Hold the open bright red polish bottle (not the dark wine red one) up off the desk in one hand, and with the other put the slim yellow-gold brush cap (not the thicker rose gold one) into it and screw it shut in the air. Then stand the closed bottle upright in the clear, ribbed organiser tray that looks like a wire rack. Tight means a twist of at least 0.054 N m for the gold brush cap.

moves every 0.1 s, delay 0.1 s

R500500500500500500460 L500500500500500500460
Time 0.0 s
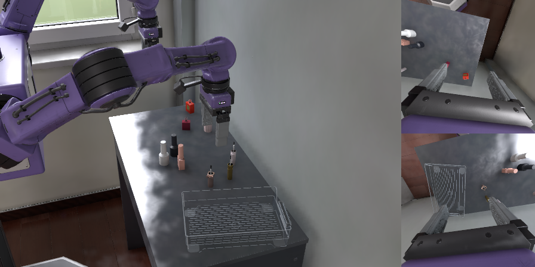C533 R514651488500600500467500594094e463580423 L460652607500600500467500595094e398558567

R498501499501503504460 L509504489500504498460
R494502498504507510460 L522510471499511495460
R491503497506510515475 L535516454498518492477
R490503496507512518500 L541519444498521490500
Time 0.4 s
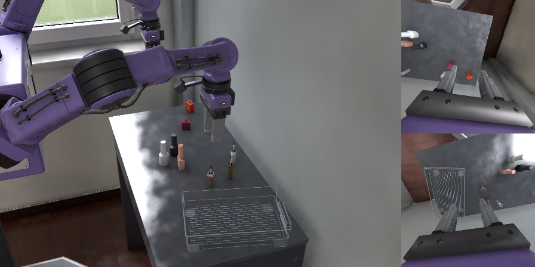C533 R512652488492600503473495596036e464581422 L466655600504600499477502597038e399558566

R490503496507512519500 L543519442497522490500
R490503496507513520500 L543520442497522490500
R490502497507513519500 L543519442497522490500
R490502497507513519500 L543520442497522489500
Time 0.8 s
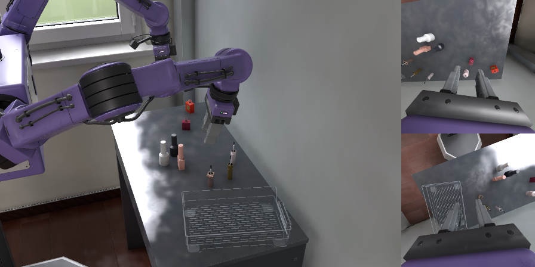C533 R509653486472595514490483598036e466586420 L480661581514599494502506600038e404561565

R490502497507513519500 L543519441497522489500
R490502496507513519500 L543519441497522489500
R490502497507512519500 L543519441497522489500
R491501497507512519500 L543519441497522489500
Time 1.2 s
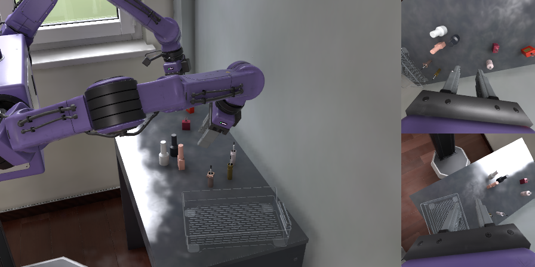C533 R506653485455585526509475596036e468591416 L494668562523596486527507596038e412568565

R491501498507513520500 L543519441497522489500
R492500497507513520500 L543519441497522489500
R492501497507513519500 L542519442497522489500
R492500497508513519500 L541519442497522489500
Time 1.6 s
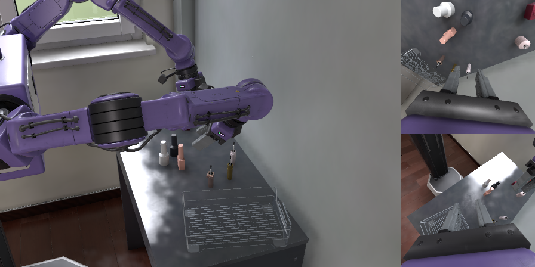C533 R503653484442571540529472592036e469597413 L508674542529593477551505586038e422578563

R492500497508513519500 L538519446498519490500
R493500497507513519500 L533520452498515492500
R493500497507512519500 L529520459499510494500
R493500497507512519500e497521482 L526520464499508495500
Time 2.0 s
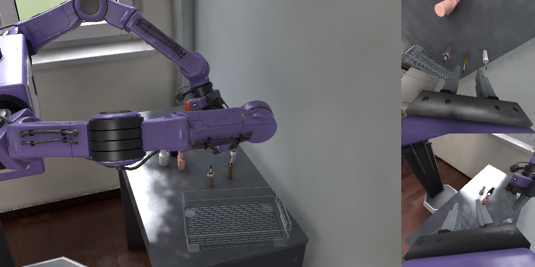C533 R500654483436554555548473583036e469603407 L520681526532590469567502574038e430592559

R494500498506510516500 L520516472499506496500
hold
hold
L501500500
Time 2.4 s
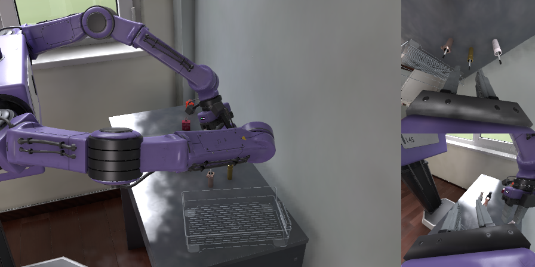C533 R499654482434542563559476577036e468607404 L525685519533588467571500571038e433600555

hold
hold
L505514498500500500496
L509529496
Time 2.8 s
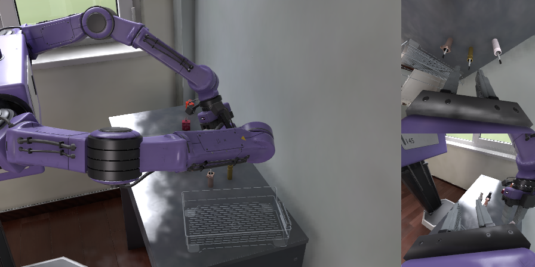C533 R499654483434542563559476577036e468607404 L525685519533588467571500571034e433600555

L510543493
L510545492
L507537492
L505525495
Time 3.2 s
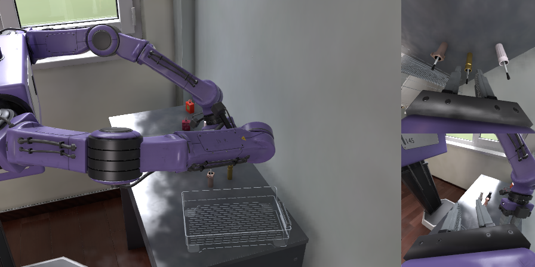C533 R499654483434542563559476577036e468607404 L529699517533588467571500570034e436615551

L502512497
L501505499
hold
L500500500500500500466
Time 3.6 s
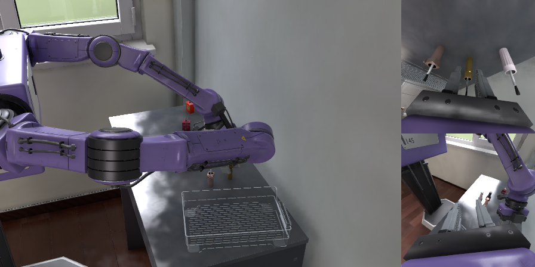C533 R499654483434542563559476577036e468607404 L529702516533588467571500571034e436619550

L500500500
hold
hold
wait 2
R499499505501503504500e500506498 L500478500
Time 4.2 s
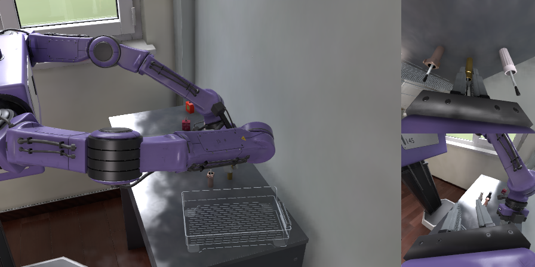C533 R499654483434542563559476577036e468607404 L529702516533588467571500571015e436619550

R498499510503505507500e501513497 L500456500
R498499514504507510500e501516497 L500441501
R497498515504507511500e501517497 L496444503499499501500
R498498516504507511500e499517496 L493455507494496501500
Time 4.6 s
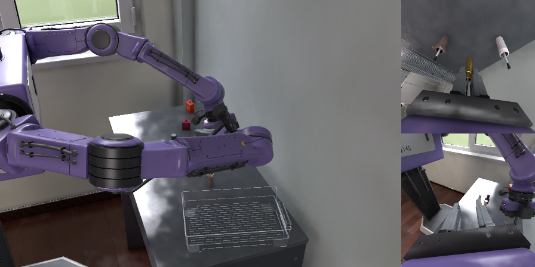C533 R498653486435534568565479573036e468611403 L529687516534588467571500571015e435607551

R498498516504507511500e500520496 L489464511487492502500
R498498516504508511500e499519495 L483474516482489503500
R498498517504508511500e499517496 L479480519480488503500e485472544
R498498518504508511500e499516497 L477484521479488503500e484479547
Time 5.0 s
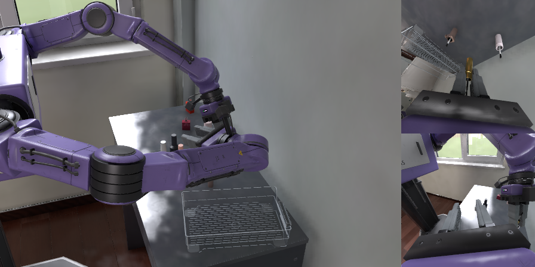C533 R498653492437522575573485566036e468618402 L525677520536583457562513577015e431596562

R498499520504508511500 L477487520479488503500
R498499520504508511500e499518499 L478489520478488503500
R498499521504508511500e498521498 L478490521479488503500
R498499521505508511500e497524498 L479490521479487503500
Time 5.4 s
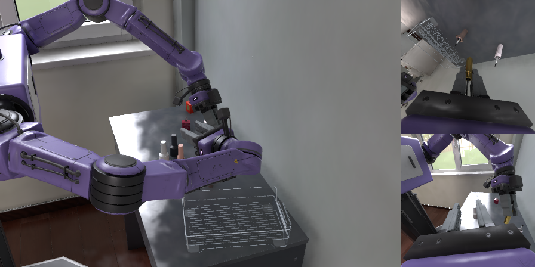C533 R497652498442511580580492559036e468623401 L517673527541572444550534579015e425591578

R498499521504507510500e498522500 L478490521479487503500
R498499521504506509500e499519502 L479489521479487503500
R498500521503505507500e499518503 L479490522479488503500
R497501522e500517506 L479489522479488502500
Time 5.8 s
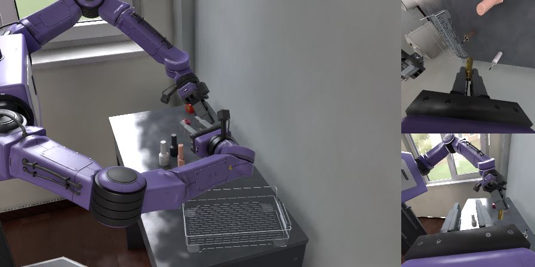C533 R496652505447502585585499553036e468630402 L510670534548559435537554576015e416594594

R497501522501502502500e501515508 L479490522479488502500
R496502525e503516513 L479489522479488502500
R496502528e504516516 L480490523479488503500
R495502532e504517519 L480489523479488503500
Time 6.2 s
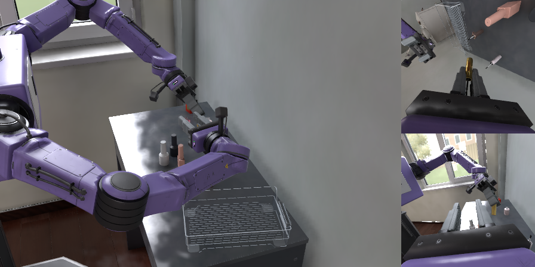C533 R495653513448500585585500552036e468635406 L503666541557544430525571565015e405602609

R495502534e504517521 L480489523479487503500
R495502535e504517523 L479490523479487502500
R495502535e503517524 L479490524479487502500
R495502535 L480490524479488502500
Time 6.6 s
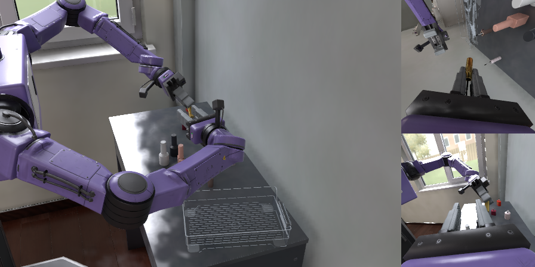C533 R494653525448500585585500552036e470641413 L497663549566529431514586549015e391611618

R495503534 L480489525479488502500
R495503534 L480489524479488502500
R495503534 L479489525479487502500
R494503535 L479490525479487503500
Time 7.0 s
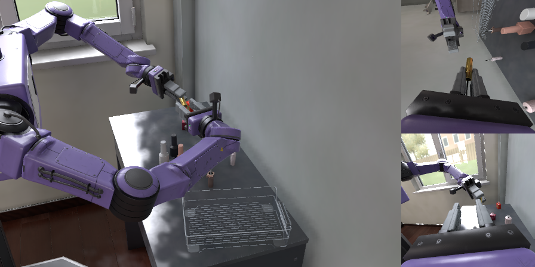C533 R492654536448500585585500552036e471643422 L490659557575515436506596529015e377620623

R495503535 L479490525479487503500
R495503535 L480491525480488502500
R495502534e499509529 L482491523481488502500
R493501528 L489494514487492501500
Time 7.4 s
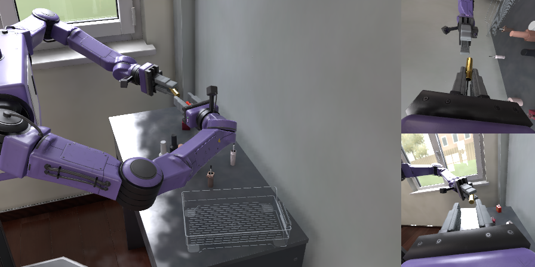C533 R490655548448500585585500552036e472645432 L483656565584503445501600507015e364625624

R492501521 L496497503
R495500512 L501498497497499500500
hold
hold
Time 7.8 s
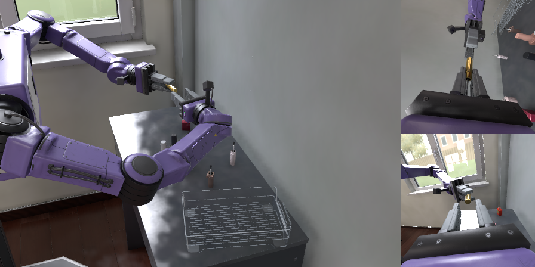C533 R488655553448500586586500552036e471647436 L482655566586500448500600500015e362626624

hold
hold
R495499508500500500496
R490499516 L500500499
R486499522
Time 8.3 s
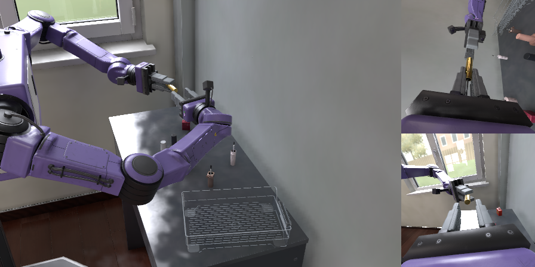C533 R488655554448500586586500552032e471647437 L482655566586500448500600500015e362626624

R486500523
R489500518
R492500513 L500500500
hold
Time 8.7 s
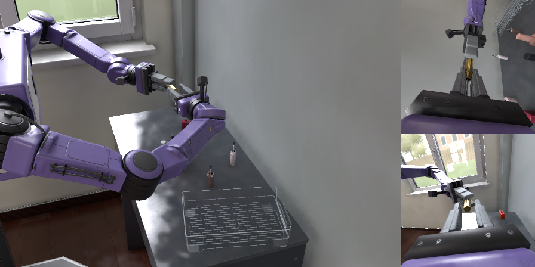C533 R483655561448500586586500552032e471647442 L482655566586500448500600500015e362626624

hold
hold
R499500500500500500468
hold
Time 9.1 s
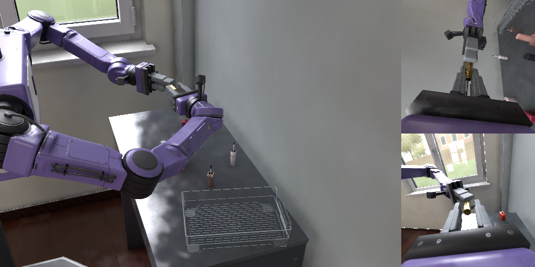C533 R483655563448500586586500552030e471648442 L482655566586500448500600500015e362626624

hold
hold
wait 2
L499500499500500500519
hold
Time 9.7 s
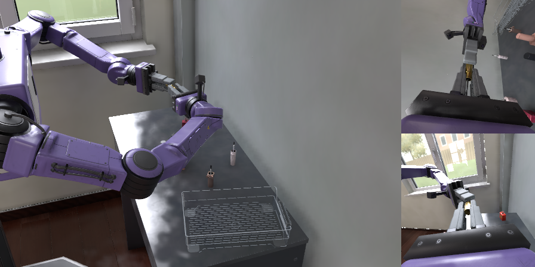C533 R482655562448500586586500552015e471648442 L482655566586500449500600500024e362626624

hold
R500499500
R503499495499500499500 L493500505500500500508
R508500486498499498500 L481500513
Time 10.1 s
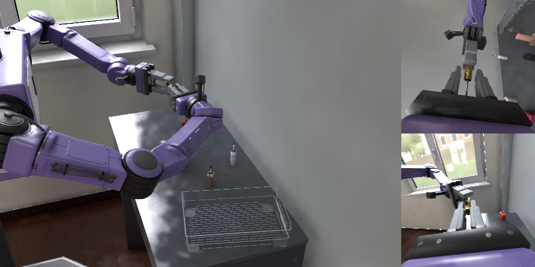C533 R483655562448500586586500552015e471647442 L482655566586500449500600500042e362626624

R511501480496497494500 L474502521504502498500
R509501481492495489500 L477505525511505496500
R506501486489493485500 L487510526517509493500
R504500490487492483500 L498515527520511493500
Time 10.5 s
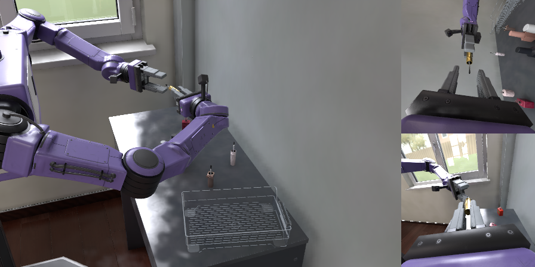C533 R486655557445511583583495555015e473642439 L474656574584502445504600509042e353624624

R503500491486491482500 L504517527521511493500
R503498492486491482500 L508516526521511492500
R502496492486491481500 L508515524521510492500
R501494493486491481500 L508515523521510492500
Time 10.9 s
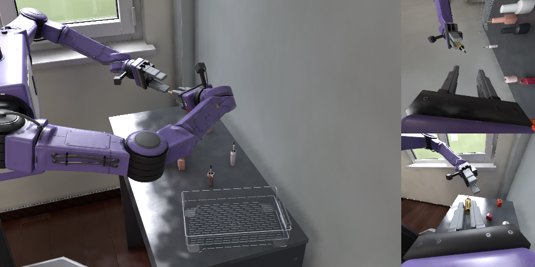C533 R487655554442535574575488565015e475632441 L476662582577508436515594531042e358623624

R501494494486491481500 L508515523521510492500
R501495494486491482500 L508515523521511492500
R502496494486491482500 L509515523521511492500
R502497495486491482500 L509516523521510492500
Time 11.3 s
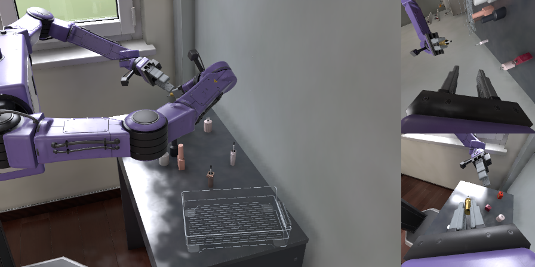C533 R487653552445558561565484574015e476621445 L479667590570518430529582550042e364623624

R502497495486491481500 L509515524521510492500
R502497495486491481500 L508515525521510492500
R502496494486491481500 L508515525521510493500
R503496494486492482500 L508516524521510493500
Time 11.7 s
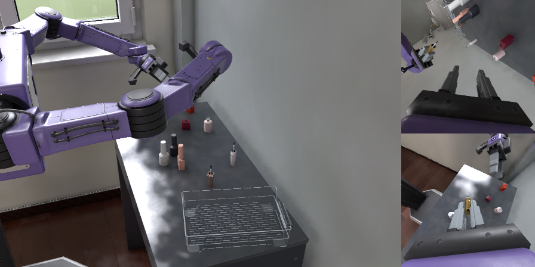C533 R488653550454577545554484583015e474611451 L482672598563529428542565563042e371623624

R503495494486492482500 L509515524521510492500
R504495494486492482500 L509515524521510492500
R504495494486491482500 L509515525521510492500
R503495494486491481500 L509516525521510492500
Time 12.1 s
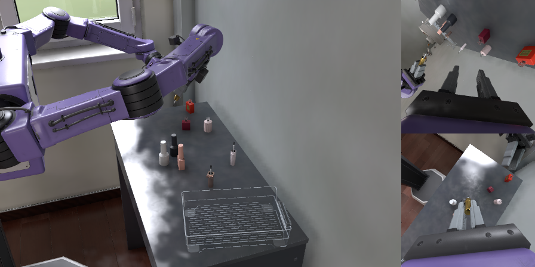C533 R489651548468591528542487590015e471602457 L484677606558540429555544571042e378623623

R503495494486491481500 L509516525521510492500
R504494494486491481500 L509516525521510492500
R505494494486491482500 L509516526521510492500
R505493495486491482500 L509517527520510493500
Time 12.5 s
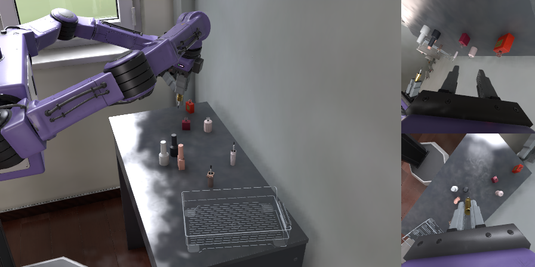C533 R490649546487599510531494595015e466595463 L487683615554552433567522571042e386624621

R504494496489493485500 L510520528519509493500
R502496497493496490500 L511525529517508494500
L510523525513506495500
L507516516
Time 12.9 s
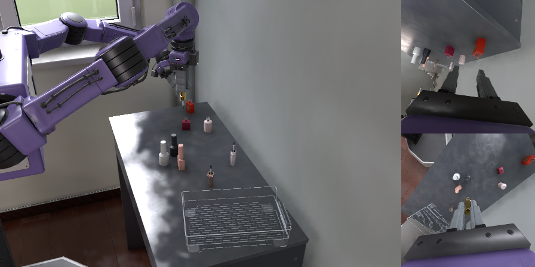C533 R491648545500600500524500597015e463591466 L490690624552560439575503566042e395628617

hold
hold
R499499500
hold
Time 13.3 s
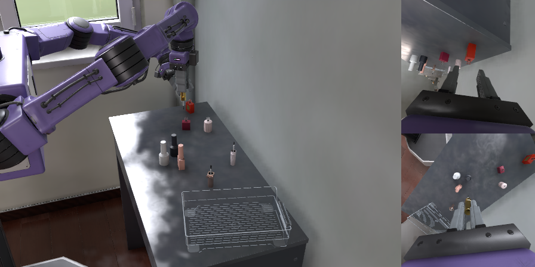C533 R491648545500600500524500597015e463591466 L491692626552561440576500565042e397629615

L501501499
L504511496500499500500
L507522493500498500500
L508529491
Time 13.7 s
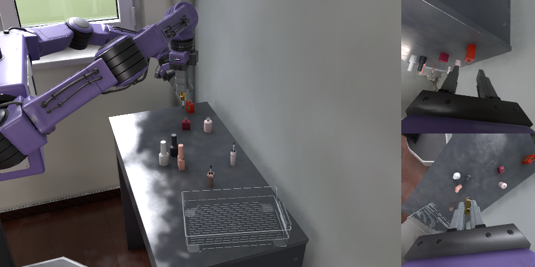C533 R491648545500600500524500597015e463591466 L492694625552561441575500566042e398631615

L508529492
L506527494
L504524495
L502516497
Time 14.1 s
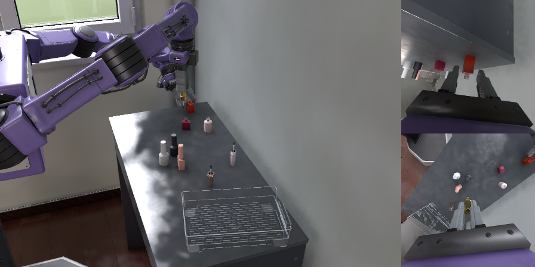C533 R491648545500600500524500597015e463591466 L494704623553561441574500567042e403637610

hold
L500502500501499500500
L500500500500499500460
L500500500500499500460
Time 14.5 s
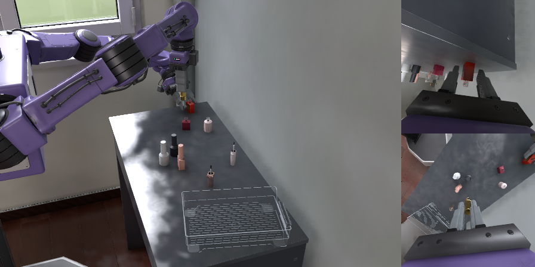C533 R491648545500600500524500597015e463591466 L495706622553561441574500567022e403638610

L500500501500500500477
hold
hold
hold
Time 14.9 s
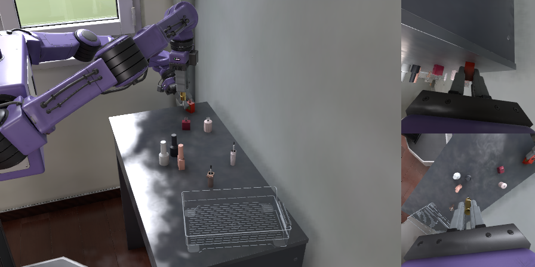C533 R491648545500600500524500597015e463591466 L495706623553561442574500567020e404638609

L500500499
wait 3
L500478500
L500456500
L500437498
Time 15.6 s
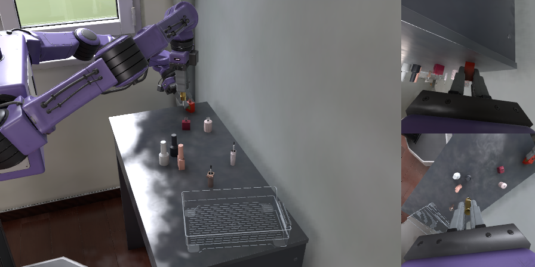C533 R492648545500600500524500597015e463591466 L495701623553562442574500567020e401634612

L499436492e474463520
L498446481
L498460469
L498476453500501500500
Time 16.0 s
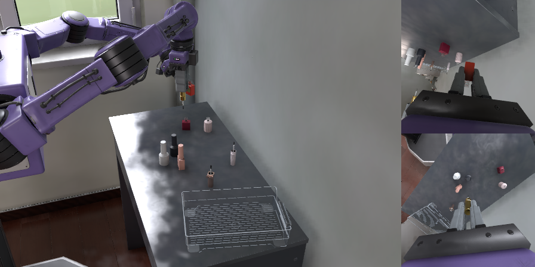C533 R491648545500600500524500597015e463591466 L495682618553562442574500567020e392622618

L497487441500502500500
L496495433
L496498430499502500500
L496499430499502500500
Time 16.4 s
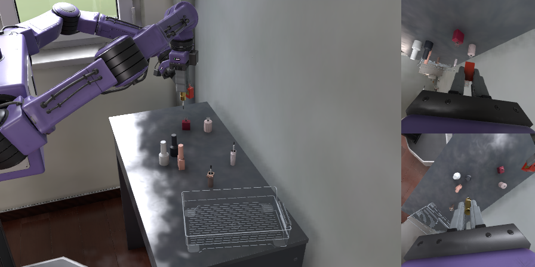C533 R491648545500600500524500597015e462591466 L494679598552562441575500566020e387617620

L496500430
L496499430500502500500
L496499429
L496499429500502500500
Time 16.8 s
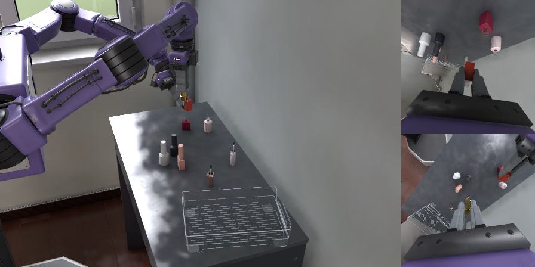C533 R491648545500600500524500597015e462591466 L493679574551562440576500565020e388613620

L496499430
L496498433500502500500
L496495440
L497488456
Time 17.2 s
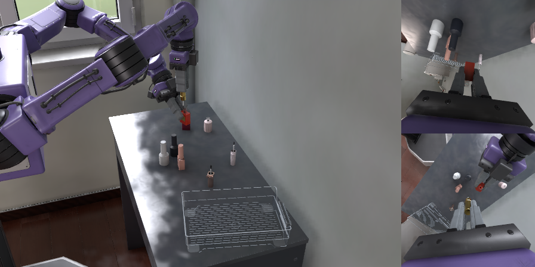C533 R491648545500600500524500597015e462591466 L492679552550562439577500563020e395608616

L498481474
L499483489
hold
hold
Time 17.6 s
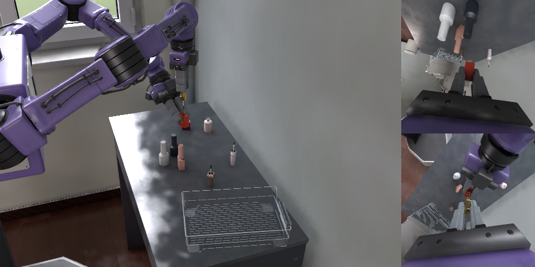C533 R491648545500600500524500597015e463591466 L491674545550562439577500563020e397603614

hold
L500500500
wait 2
R499501500
R499503501
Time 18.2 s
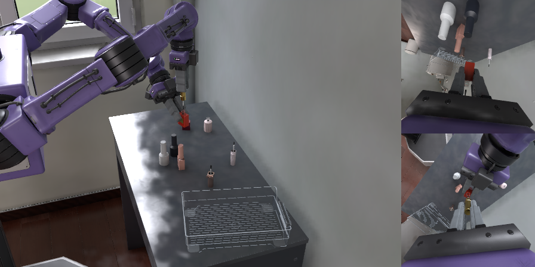C533 R491648545500600500524500597015e463591466 L491674545550562439577500563020e397603614

R499507500
R499511500
R500517500
R500522500e503506501
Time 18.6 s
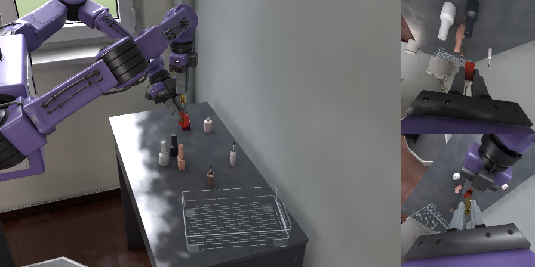C533 R491651545500600500524500597015e463592466 L491674545550562439577500563020e397603614

R500525500
R500524500
R500519500
R500513499500503500500
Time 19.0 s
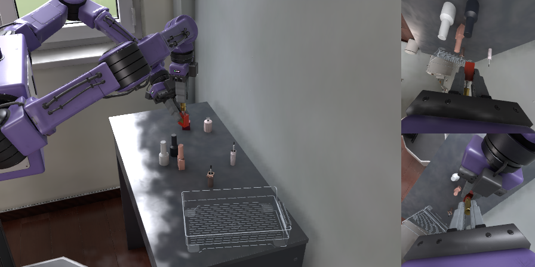C533 R491659545500600500524500597015e464595466 L491674545550562439577500563020e397603614

R500507500500521500500
R500503500500543500500
R500502500500560500500
R500501500500567500500
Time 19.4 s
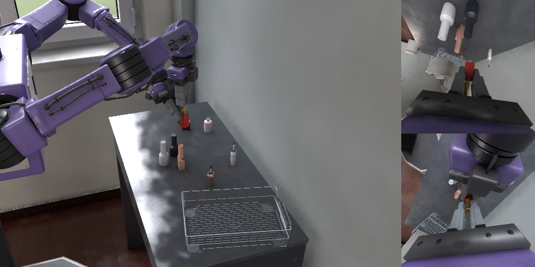C533 R491660545500600500557500582015e465595466 L491674545549562439577500563020e397603614

R500501499500568500500
R500501499500568500500
R500501499500568500500
R499501500500569500500
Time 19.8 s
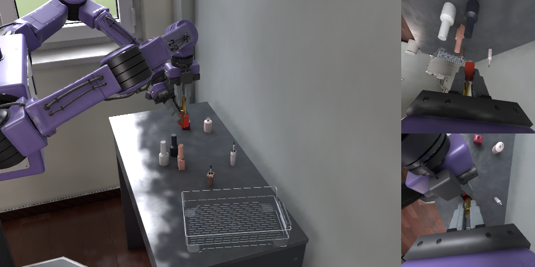C533 R491660545500600500598500519015e465595466 L491674545549562439578500563020e397603613

R499502500500569500500
R499502500500569500500
R499501500500568501500
R499501499500568501500e498497502
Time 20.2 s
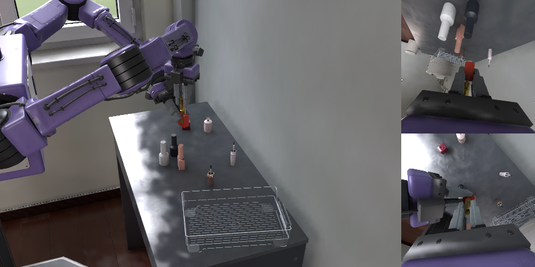C533 R491660545501600500583500444015e465595466 L491674545549562439578500563020e397603614

R499501500500568501500
R499501500500569501500
R499501500500569501500
R499501500500569501500
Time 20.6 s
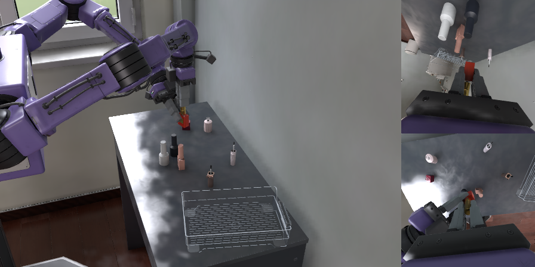C533 R491660545501600500520500402015e464594466 L491674545549562439578500563020e397602614

R499501500500569501500
R499501500500569501500
R499501500500568501500
R498501500501568501500
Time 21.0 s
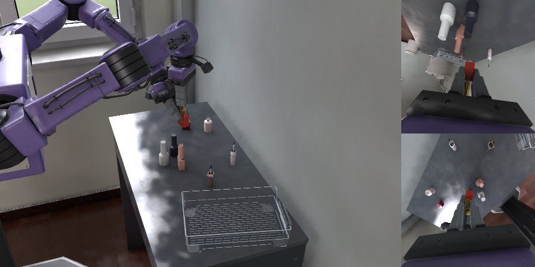C533 R491660545501600500445500416015e464594467 L491674545549562439577500563020e397602614

R499501500501568501500
R499501500501569501500
R499501500500569501500
R499501500500569501500
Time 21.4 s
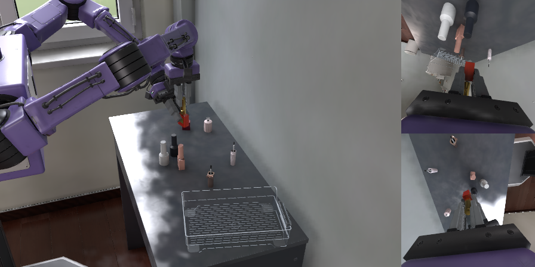C533 R491660545500600500402500479015e464594467 L491674545549562439577500563020e397602613

R499501501501569500500
R499501501501565500510
R499501500501547500509
hold
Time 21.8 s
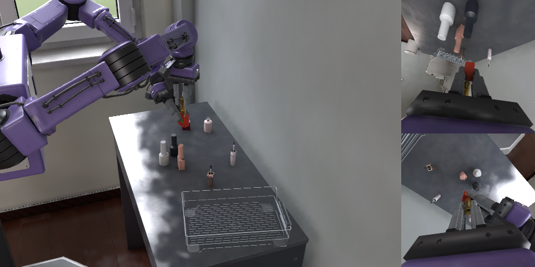C533 R491661545501600500413501549024e464594467 L491673545550562439577500563020e397603614

hold
hold
hold
R500499500500478500500
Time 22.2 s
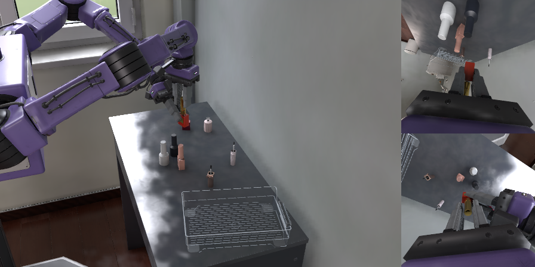C533 R491661545500600500417500556024e464594466 L491674545550562439577500563020e397603614

R500499500500456500500e499498502
R500500500500438500500
R500500500500433500500
R500500500500432500500
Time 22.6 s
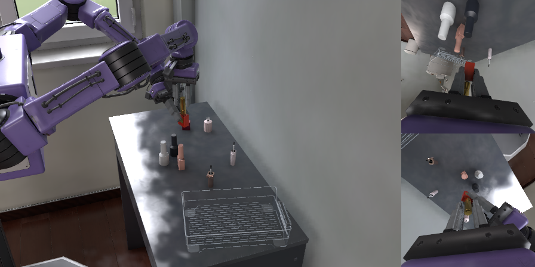C533 R491661545500600500400500502024e464594467 L491674545550562439577500563020e397603614

R500500500500431500500
R500500500500431500500
R500500500500431500500
R500500500500431499500
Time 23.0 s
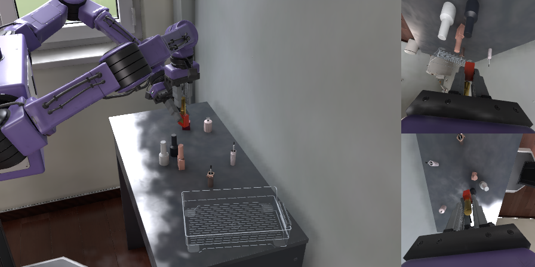C533 R491661545500600500428500431024e464595467 L491674545550562439577500563020e397603614

R500500500500431499500
R500499500500431499500
R500499500500431500500
R500499500500431500500
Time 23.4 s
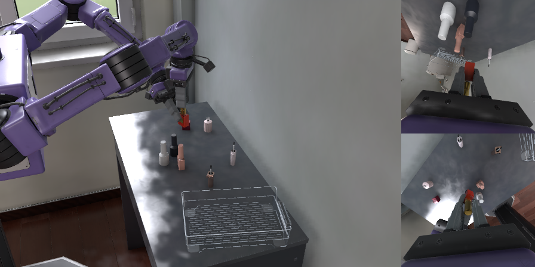C533 R491661545500600500498500400024e464595466 L491674545550562439577500563020e397603614

R500500500500431500500
R500500500500431500500
R500500499500431500500
R500500499500431500500
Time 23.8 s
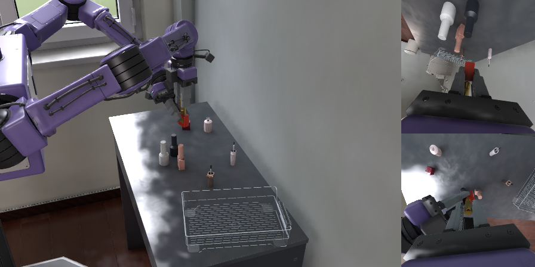C533 R491661545500600500570500429024e465596466 L491674545550562439577500563020e397603614

R500500499500431500500
R499500500500431500500
R499500500500431500500
R500500500500431500500
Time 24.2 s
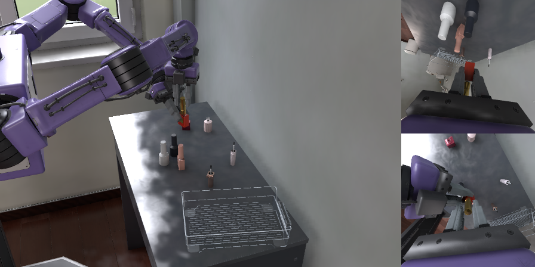C533 R491661545500600500600500499024e465596466 L491674545550562439577500563020e397603614

R500500500500431500500
R500500500500431500500
R500500500500431500500
R500500500500431500500
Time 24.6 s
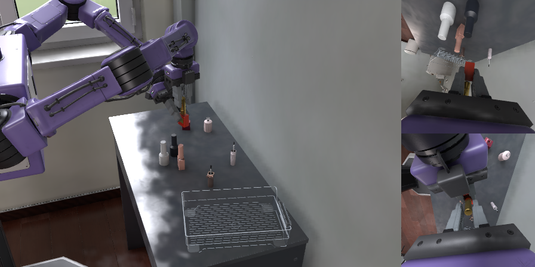C533 R491661545500600500571500571024e465596466 L491674545550562439577500563020e397603614

R500500500500431500500e498497501
R500499500500431500500
R500499500500434500500
R499499500500453500500
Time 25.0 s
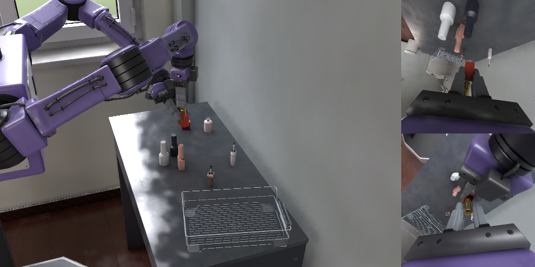C533 R491661545500600500500500600024e465595466 L491674545550562439577500563020e397603614

R500500500500474500500
hold
R500500500500498500487
hold
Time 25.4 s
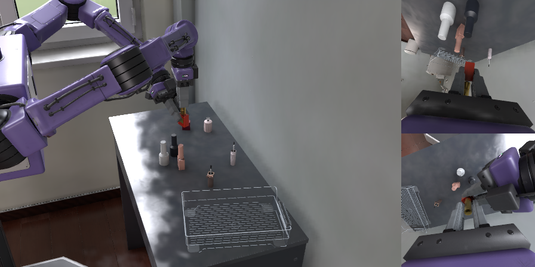C533 R491661545500600500477500597019e465596466 L491674545550562439577500563020e397603614

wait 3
R500501500500501500495
R500501500500504500504
R500501500500522500500
R500501499500544500500
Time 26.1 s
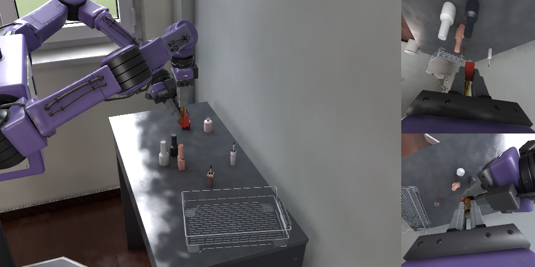C533 R491661545500600500480500598015e465596466 L491674545550562439577500563020e397603614

R500501499500561500500
R500501500500568500500
R500500500500569500500
R500500500500570500500
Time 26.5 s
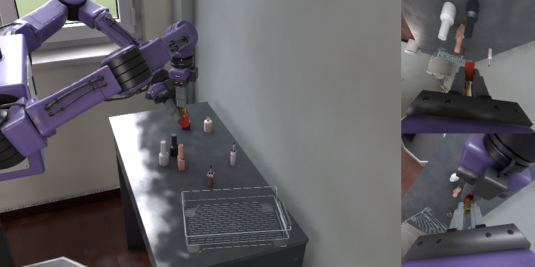C533 R491661545500600500544500590015e465596466 L491674545549562439577500563020e397603614

R499500500500570500500
R499500500500570501500
R499500500500570501500
R499500500500570501500
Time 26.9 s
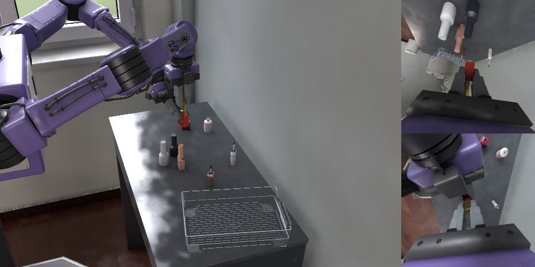C533 R491661545501600500595499531015e465596466 L491674545549562439578500563020e397603614

R500500500500570500500
R499500500500570500500e498497501
R499500500500570500500
R499500499500570501500
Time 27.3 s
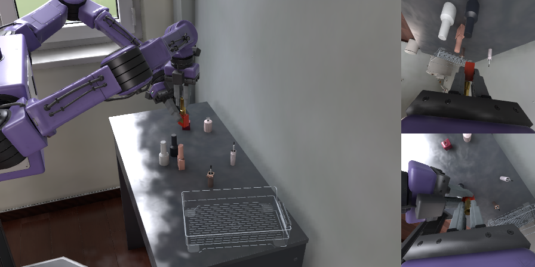C533 R491661545501600500589499454015e464595466 L491674545549562439578500563020e397603614

R499500500500570501500
R500500500501570501500
R500500500501570501500
R500500500501569501500
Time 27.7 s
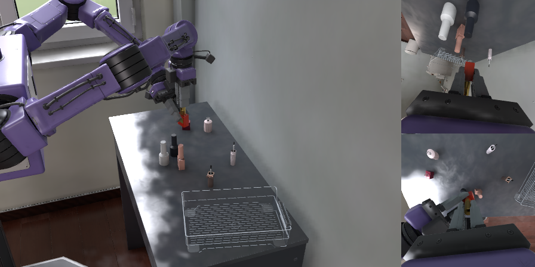C533 R491661545501600500528500404015e464595466 L491674545549562439578500563020e397602614

R499500500500570501500
R499500500500570501500
R499500500500570501500
R499500500501570500500e498495500
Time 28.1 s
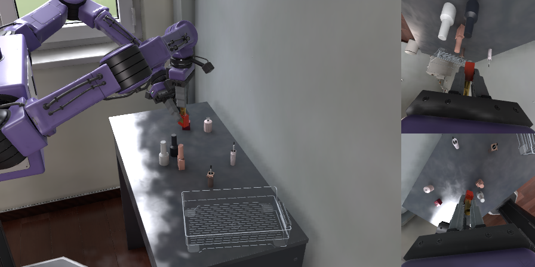C533 R491661545501600500451500413015e464595467 L491674545549562439578500563020e397602614

R500500500501570500500
R500499500501570500500
R499500500501570501500
R500500500501566501500
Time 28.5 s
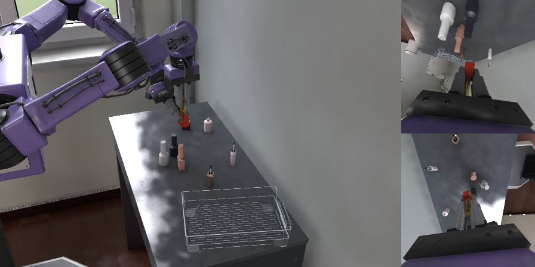C533 R491661545501600500403501474016e464594467 L491674545549562439578500563020e397603614

R500500500500548500500
R500500499500527500500
hold
hold
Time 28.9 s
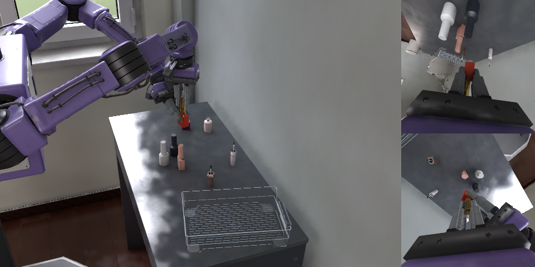C533 R491661545501600500403501524016e464594467 L491674545549562438578500562019e397603614

hold
hold
R500500500500501501490 L500500500500499500522
hold
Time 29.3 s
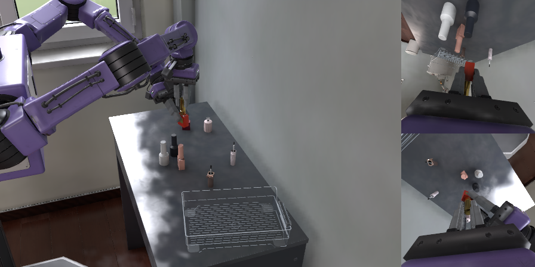C533 R491661545500600500403500525015e464594467 L491674545549562439578500563028e397603614

L500500500
hold
L493497509
L479493526e469506516
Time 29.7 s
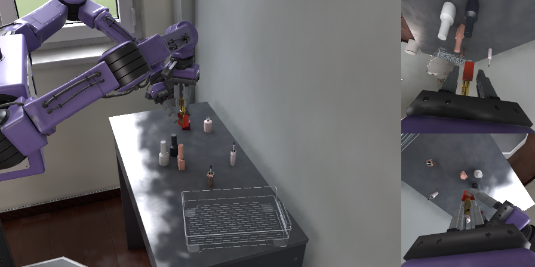C533 R491661545500600500403500526015e464594467 L491674546550562439578500563041e397603614

R505499488 L466487542e447507524
R513499469 L459482551e437509524
R523498449 L464482543e445507517
R529499436 L478488525500501500500e466505509
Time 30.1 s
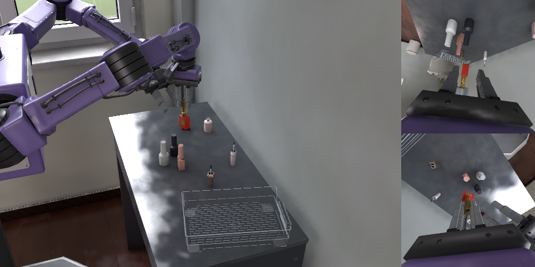C533 R494661538500600501403500526015e466592459 L479669561550561439577500564041e378605621

R531499432
R531500432499500500500
R530500433
R529500433
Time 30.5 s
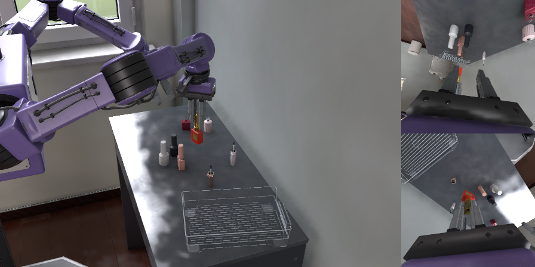C533 R505661516500600501403500526015e470590441 L477667562550562439578500563041e375605622

R530500433
R530501432
R531502433
R530503434
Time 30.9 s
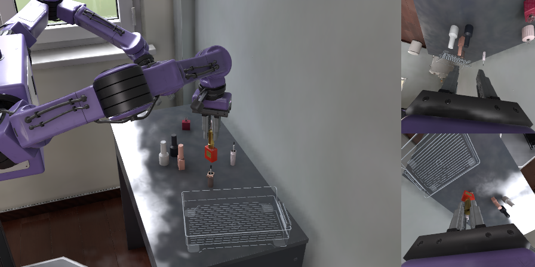C533 R515661494500600501403500526015e469590425 L477667563550562439578500563041e375605622

R529507436
R528511437
R525520444
R521530454
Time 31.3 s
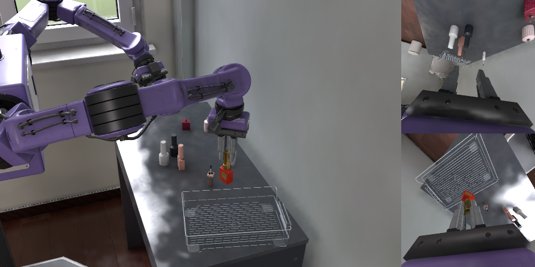C533 R524664473500600500403500526015e467592413 L477667563550562439578500563041e375605622

R513531469
R507521484
hold
hold
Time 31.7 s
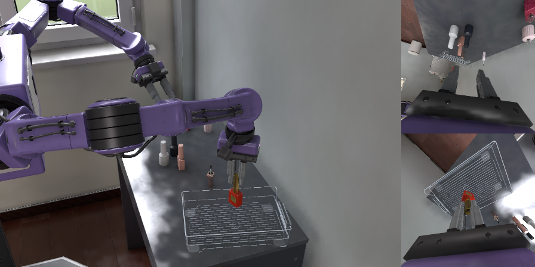C533 R528672465500600500403500526015e468596410 L477667563549562439578500563041e375605622

hold
R500500500
R500503500
R500513500
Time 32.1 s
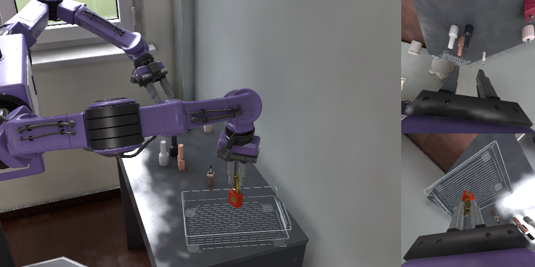C533 R528673465500600500403500526015e468596410 L477667563549562439578500563041e375605622

R500526500
R500535500
R500538500
R500532500
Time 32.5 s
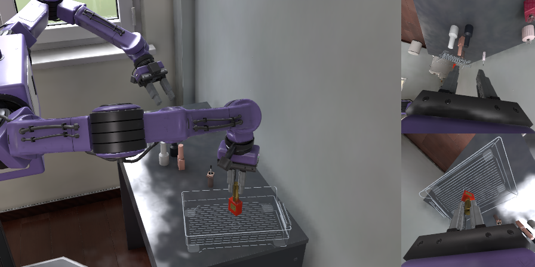C533 R528682465500600500403500526015e470601411 L477667563549562439578500563041e375605622

R499525500
R499516500
R500510500
R500505500
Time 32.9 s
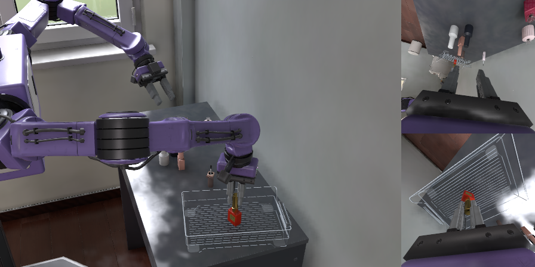C533 R528689465500600500403500526015e471604412 L477667563550562439578500563041e375605622

hold
hold
hold
R500502500500500500520
hold
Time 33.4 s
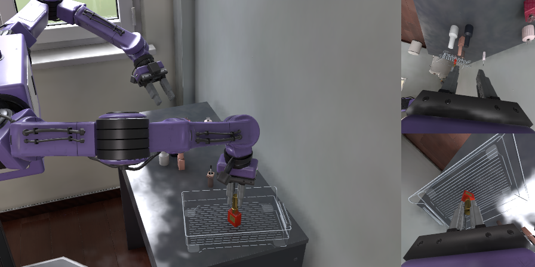C533 R528689465500600500403500526015e471604412 L477667563550562439578500563041e375605622

hold
R500500500
R500492500
R500478500
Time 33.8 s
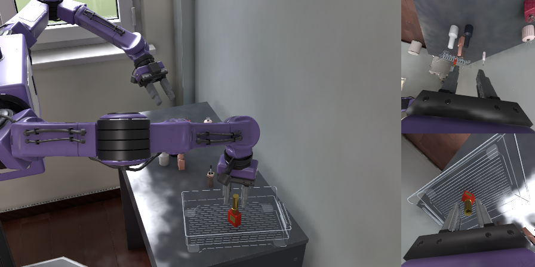C533 R528690465500600500403500526035e471604412 L477667563549562439578500563041e375605622

R500463500
R500453500
R499447500
R500443500
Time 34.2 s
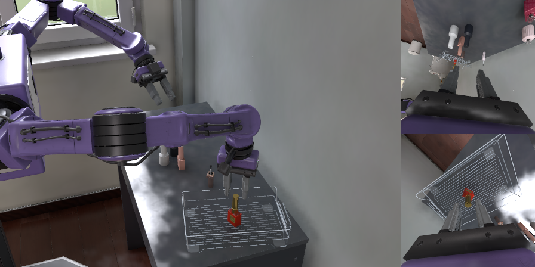C533 R528678465501600500403501526035e468598410 L477667563549562439578500563041e375605622

R500451500
R500469500
hold
hold
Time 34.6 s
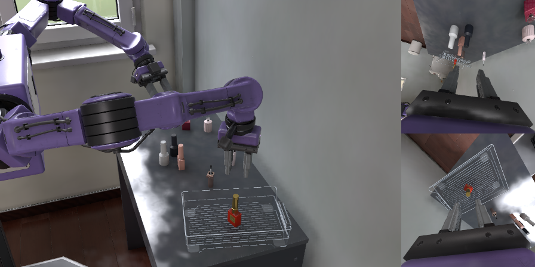C533 R528664465501600500403501526035e466593410 L477667563550562439578500563041e375605622

hold
hold
hold
hold
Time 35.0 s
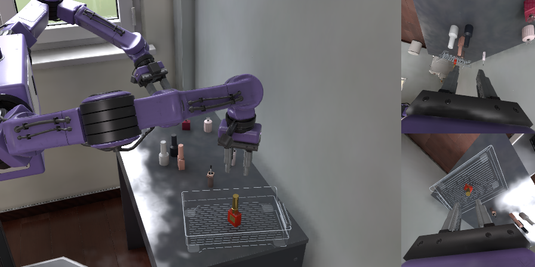C533 R528664465500600500403500526035e466593410 L477667563549562439578500563041e375605622

hold
hold
hold
hold
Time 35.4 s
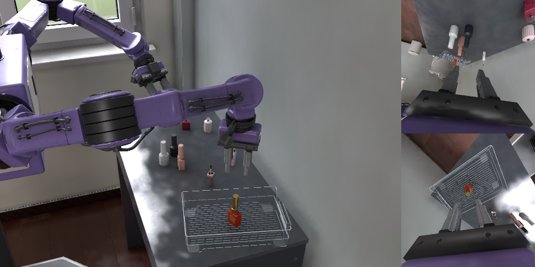C533 R528664465500600500403500526035e466593410 L477667563549562439578500563041e375605622

hold
hold
hold
hold
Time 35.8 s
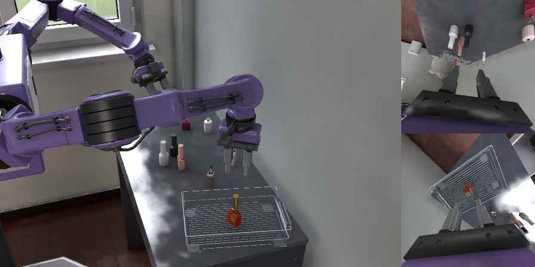C533 R528664465500600500403500526035e466593410 L477667563549562439578500563041e375605622

done
